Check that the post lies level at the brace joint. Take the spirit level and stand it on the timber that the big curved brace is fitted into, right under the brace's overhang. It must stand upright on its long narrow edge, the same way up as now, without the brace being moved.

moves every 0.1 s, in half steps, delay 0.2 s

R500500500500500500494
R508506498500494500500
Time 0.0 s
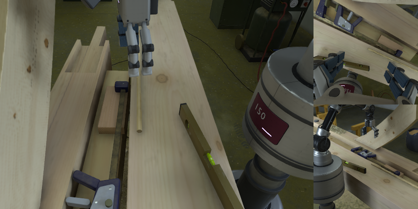C542 R488566368500600500473500596120e563471376

R522516494500482500488
R538526490500472500500
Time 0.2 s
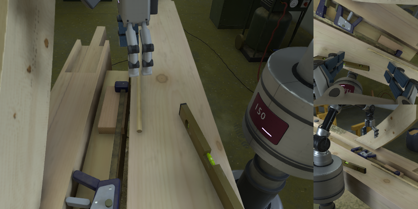C542 R488567367500600500472500596116e563471376

R547532488500464500493
R551536488500462500500
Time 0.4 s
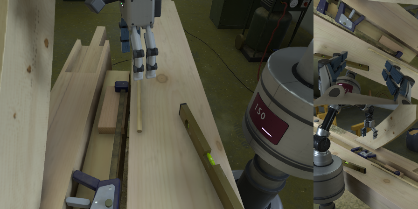C542 R491569367500600500463500593108e565470375

R551538488500460500491
R551538488500460500500
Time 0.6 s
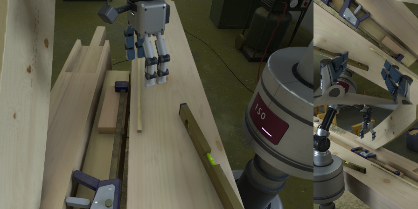C542 R496573365500600500451500587102e567468375

R552538487500460500491
R552538487500460500500
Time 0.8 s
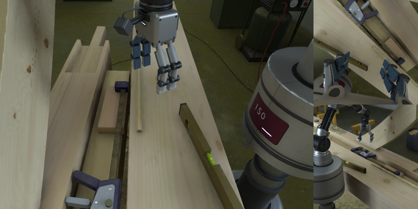C542 R501577364500600500439500579096e569467374

R551538488500460500491
R548538489500460500500
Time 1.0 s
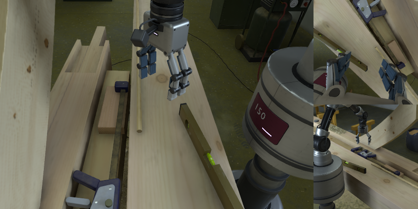C542 R507581363499600500429499570090e571466374

R549540487501460498491
R549540487499462497500
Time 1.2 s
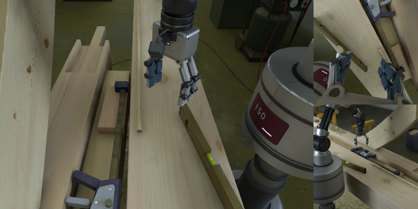C542 R512584362499600500420499560084e572465373

R549542487498460499491
R548542489500460500500
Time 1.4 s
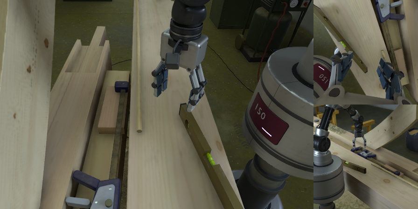C542 R516588360500600500412500548078e572465372

R547544491500460500491
R546544490500460500500
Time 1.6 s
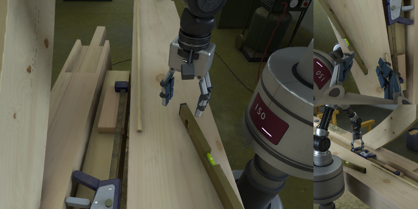C542 R521593359500600500407500536072e572465371

R544546489500460500491
R543546490500460500500
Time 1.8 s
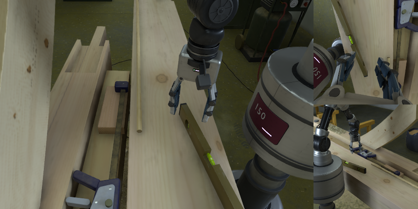C542 R526597358500600500402500522066e572466370

R543550490500460500500
R538552490500460500500
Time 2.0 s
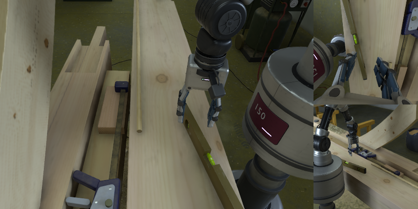C542 R530602357500600500400500508060e571467369

R533554492500462500500
R525550494498464499500
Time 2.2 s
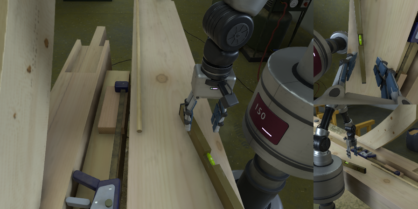C542 R534607356499600500400499494060e568469367

R516546496498470499500
R507530500500480500500
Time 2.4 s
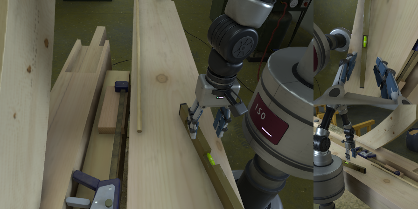C542 R537612355500600500402500482060e565471365

R503516499
hold
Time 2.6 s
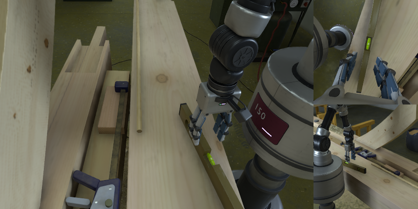C542 R538616355500600500403500474060e562474364

R500500500500500500500
hold
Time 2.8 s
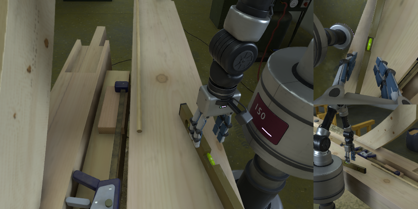C542 R538616355500600500404500473060e562474363

hold
R500504500
R498518499
R499536497500500500493
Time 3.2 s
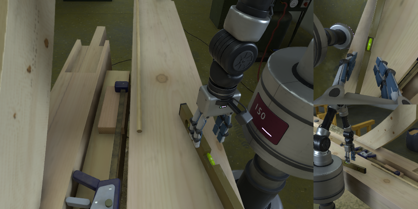C542 R538617355500600500404500473060e562474363

R498546496
R498548496500500500482
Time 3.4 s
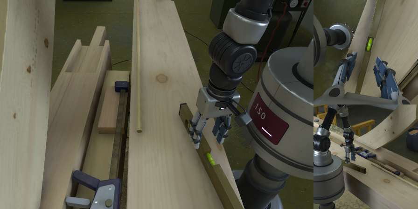C542 R538620355500600500404500473059e559477362

R498538499
R502528501
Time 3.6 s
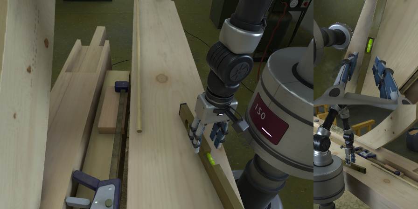C542 R537625355500600500404500473050e555480361

R500514500
R500506500
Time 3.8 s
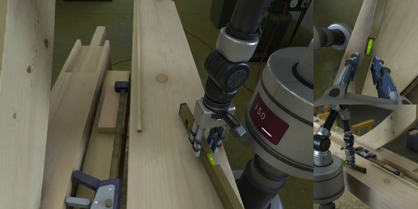C542 R537628355500600500404500473041e553483360

hold
R500500500500500500460
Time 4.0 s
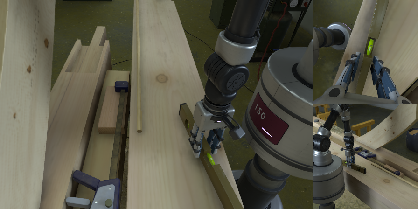C542 R537629355500600500404500473041e552484360

hold
hold
hold
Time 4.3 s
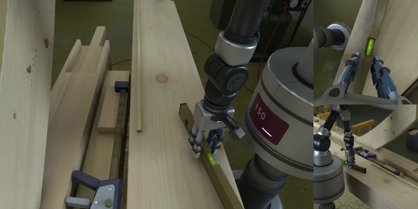C542 R537629355500600500404500473039e552484360

hold
hold
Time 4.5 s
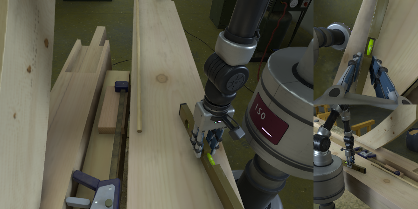C542 R537628355500600500404500473024e552484360

hold
hold
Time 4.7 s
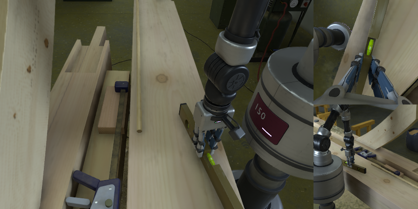C542 R537628355500600500404500473022e552484360

R500498500
R500486500
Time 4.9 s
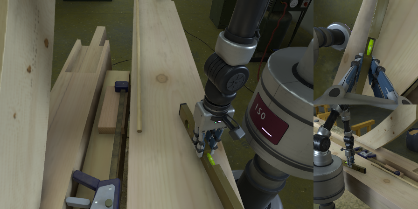C542 R537628355500600500404500473022e552484360

R499472502
R495454509
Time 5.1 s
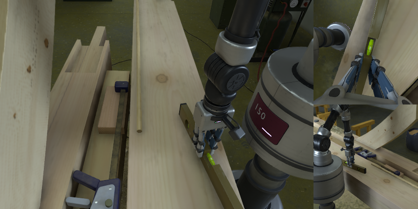C542 R537628355500600500404500473022e553483360

R493444517
R494458515
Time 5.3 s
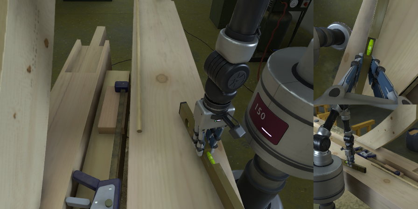C542 R537625355500600501404500473022e556480361

R496480507
hold
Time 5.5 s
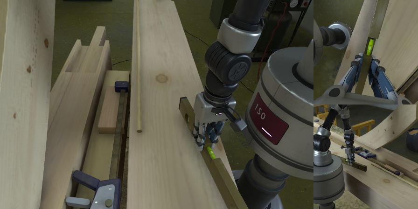C542 R536620357500600500404500473022e559476364

hold
hold
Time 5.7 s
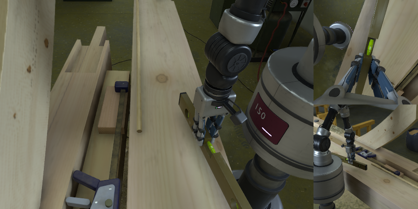C542 R536619357500600501404500473022e559476364

R481496517498502499500
R458496536498504499500
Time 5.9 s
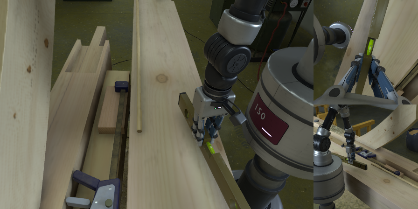C542 R536619357500600501404500473022e559476364

R430496556497508501500
R419496566497510501500
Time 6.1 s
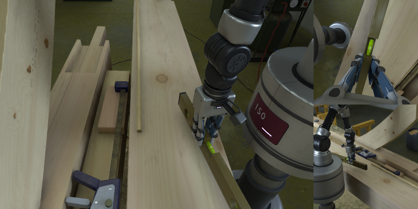C542 R534619359500600501404500473022e558477367

R410494570499512502500
R407496570500512500500
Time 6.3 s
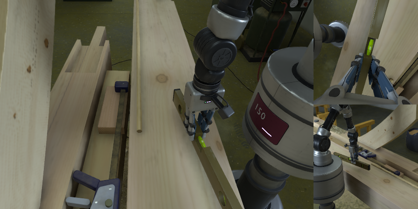C542 R527619365500600500403500476022e555478372

R405498569500512500500
R405498569500510500500
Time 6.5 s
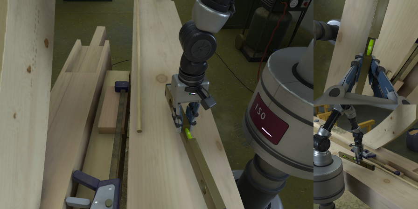C542 R518618372500600500402500480022e552481377

R405500567501510503500
R404500564501510503500
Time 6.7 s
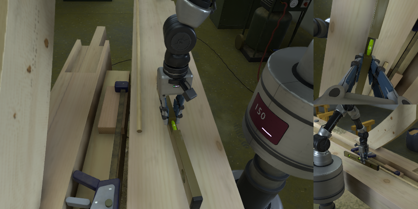C542 R508618379501600499401501484022e549484381

R403504561499512502500
R400504559499512502500
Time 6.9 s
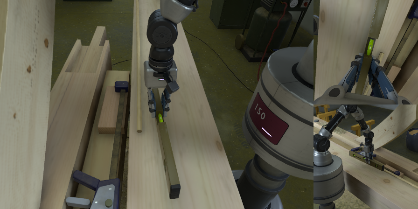C542 R499619385500600500401500487022e545488385

R399506556499512502500
R397504555500510504500
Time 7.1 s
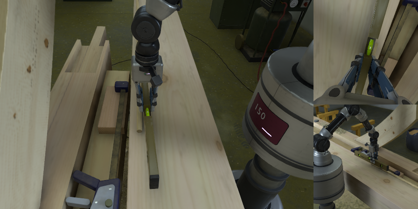C542 R489619392501600500400501491022e541494388

R397506553499506513500
R395506552499502525500
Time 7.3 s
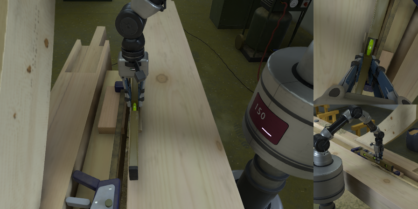C542 R479620397501600500400500495022e538501391

R395508547498500534500
R395508544499500541500
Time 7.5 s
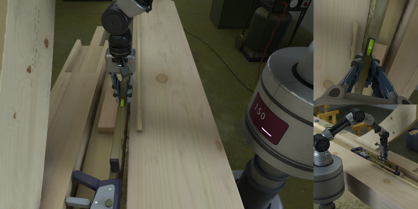C542 R469621403496600499400496497022e535507394

R395510540499500541500
R395510536499500541500
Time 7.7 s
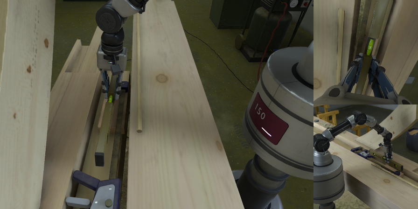C542 R459622407484599499401484497022e534511397

R400512527498500534500
R411512517498500527500
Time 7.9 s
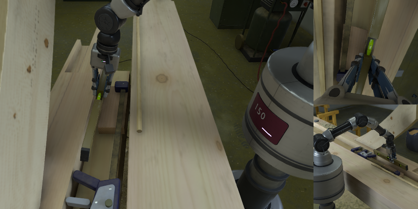C542 R449624411471596499404471497022e533516399

R430512508500500516500
R452512502499500509500
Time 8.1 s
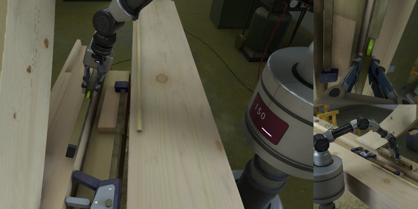C542 R439625414461592499408461497022e531523400

R475510499
R489508498499500502511
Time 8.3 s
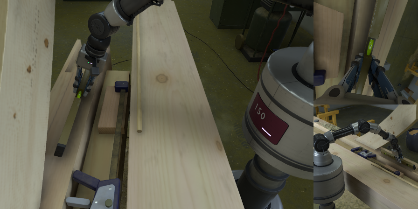C542 R433627415458591499409458497022e530529400

hold
R501500498499500502500
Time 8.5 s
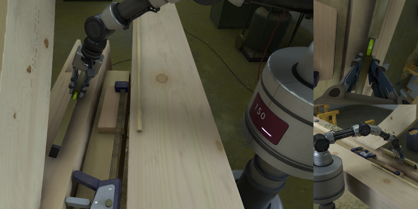C542 R431628415457590499410457497022e529532400

hold
hold
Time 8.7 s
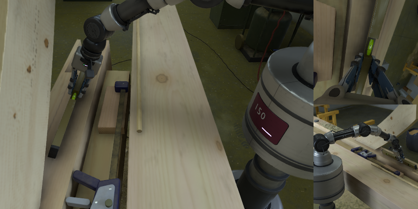C542 R430628415457590499410457497029e529532400

hold
hold
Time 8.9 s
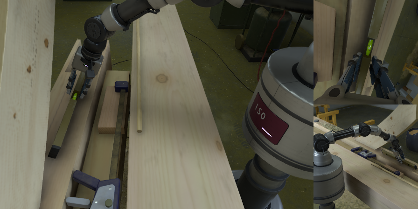C542 R431628414456590499410456497033e529531400

R494498499
R488494500
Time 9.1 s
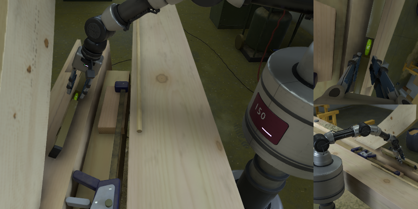C542 R431628414456590499410456497033e529531400

R485494498
R486494501
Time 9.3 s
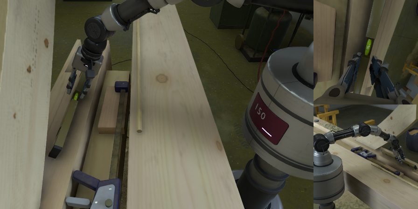C542 R430628414456590498410456497033e529532400

R487498499
R488498500
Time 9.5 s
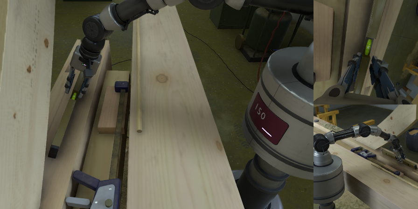C542 R429627414456590498410456497033e529534400

R489500498
R489500498
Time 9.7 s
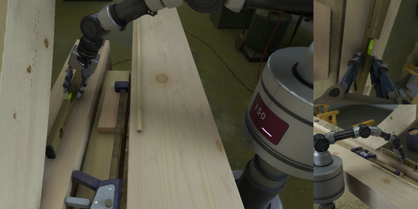C542 R427627414456590498410456497033e529536400

hold
hold
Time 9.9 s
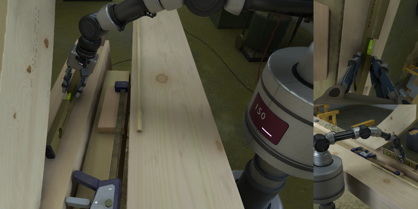C542 R426627414456590498410456497033e529538400

hold
R500500500500500500510
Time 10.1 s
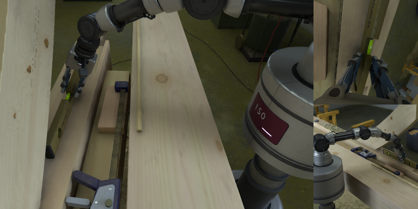C542 R426627414456590498410456497033e529539400

hold
hold
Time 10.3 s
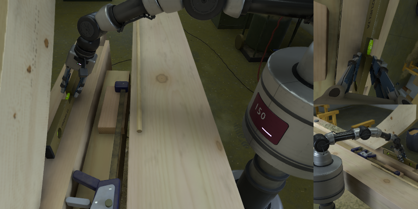C542 R426627414456590498410456497035e529539400

hold
R502498501500500500517
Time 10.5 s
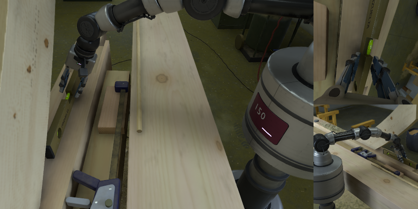C542 R426627414456590498410456497043e529539400

R507486500
R515470502
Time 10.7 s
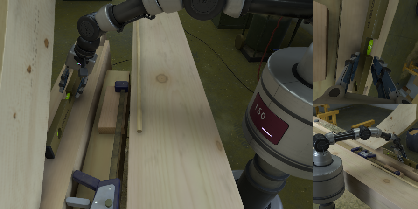C542 R426627414456590498410456497046e529539400

R527440502
R540418503
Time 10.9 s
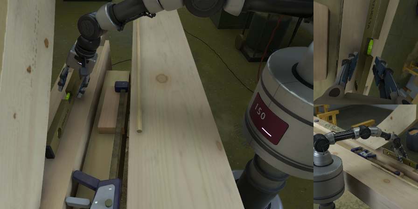C542 R427624414456590499410456497060e529534400

R547400500
R550400502
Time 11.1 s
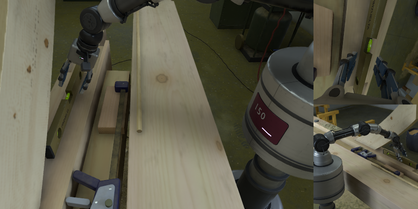C542 R430617414456590499410456497060e531523400

R543412502
R534434502
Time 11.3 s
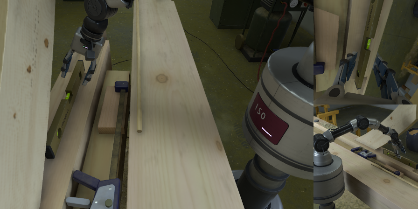C542 R435607414456590499410455497060e535510400

R519464500
hold
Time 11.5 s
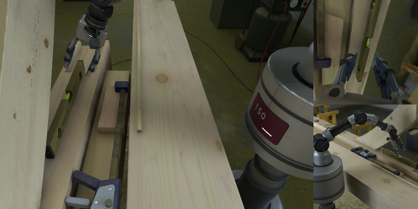C542 R439599415456590499410456497060e538503399

R500500500
hold
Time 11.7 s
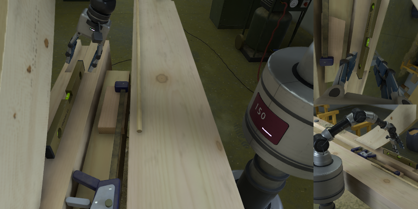C542 R440598415456590499410456497060e539501399

hold
hold
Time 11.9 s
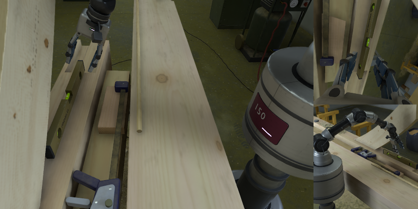C542 R440598415456590498410456497060e539501399

hold
hold
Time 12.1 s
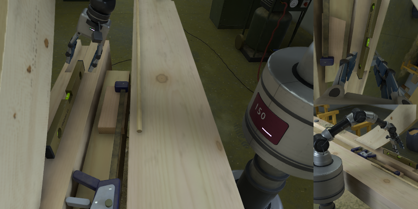C542 R440598415456590498410456497060e539501399

hold
hold
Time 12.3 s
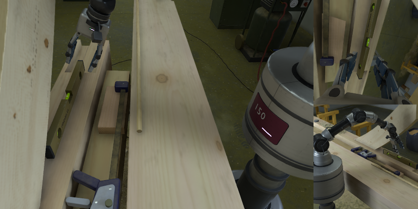C542 R440598415456590498410456497060e539501399

hold
hold
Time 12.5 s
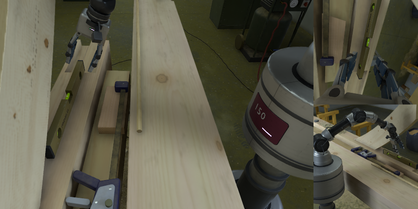C542 R440598415456590498410456497060e539501399

done
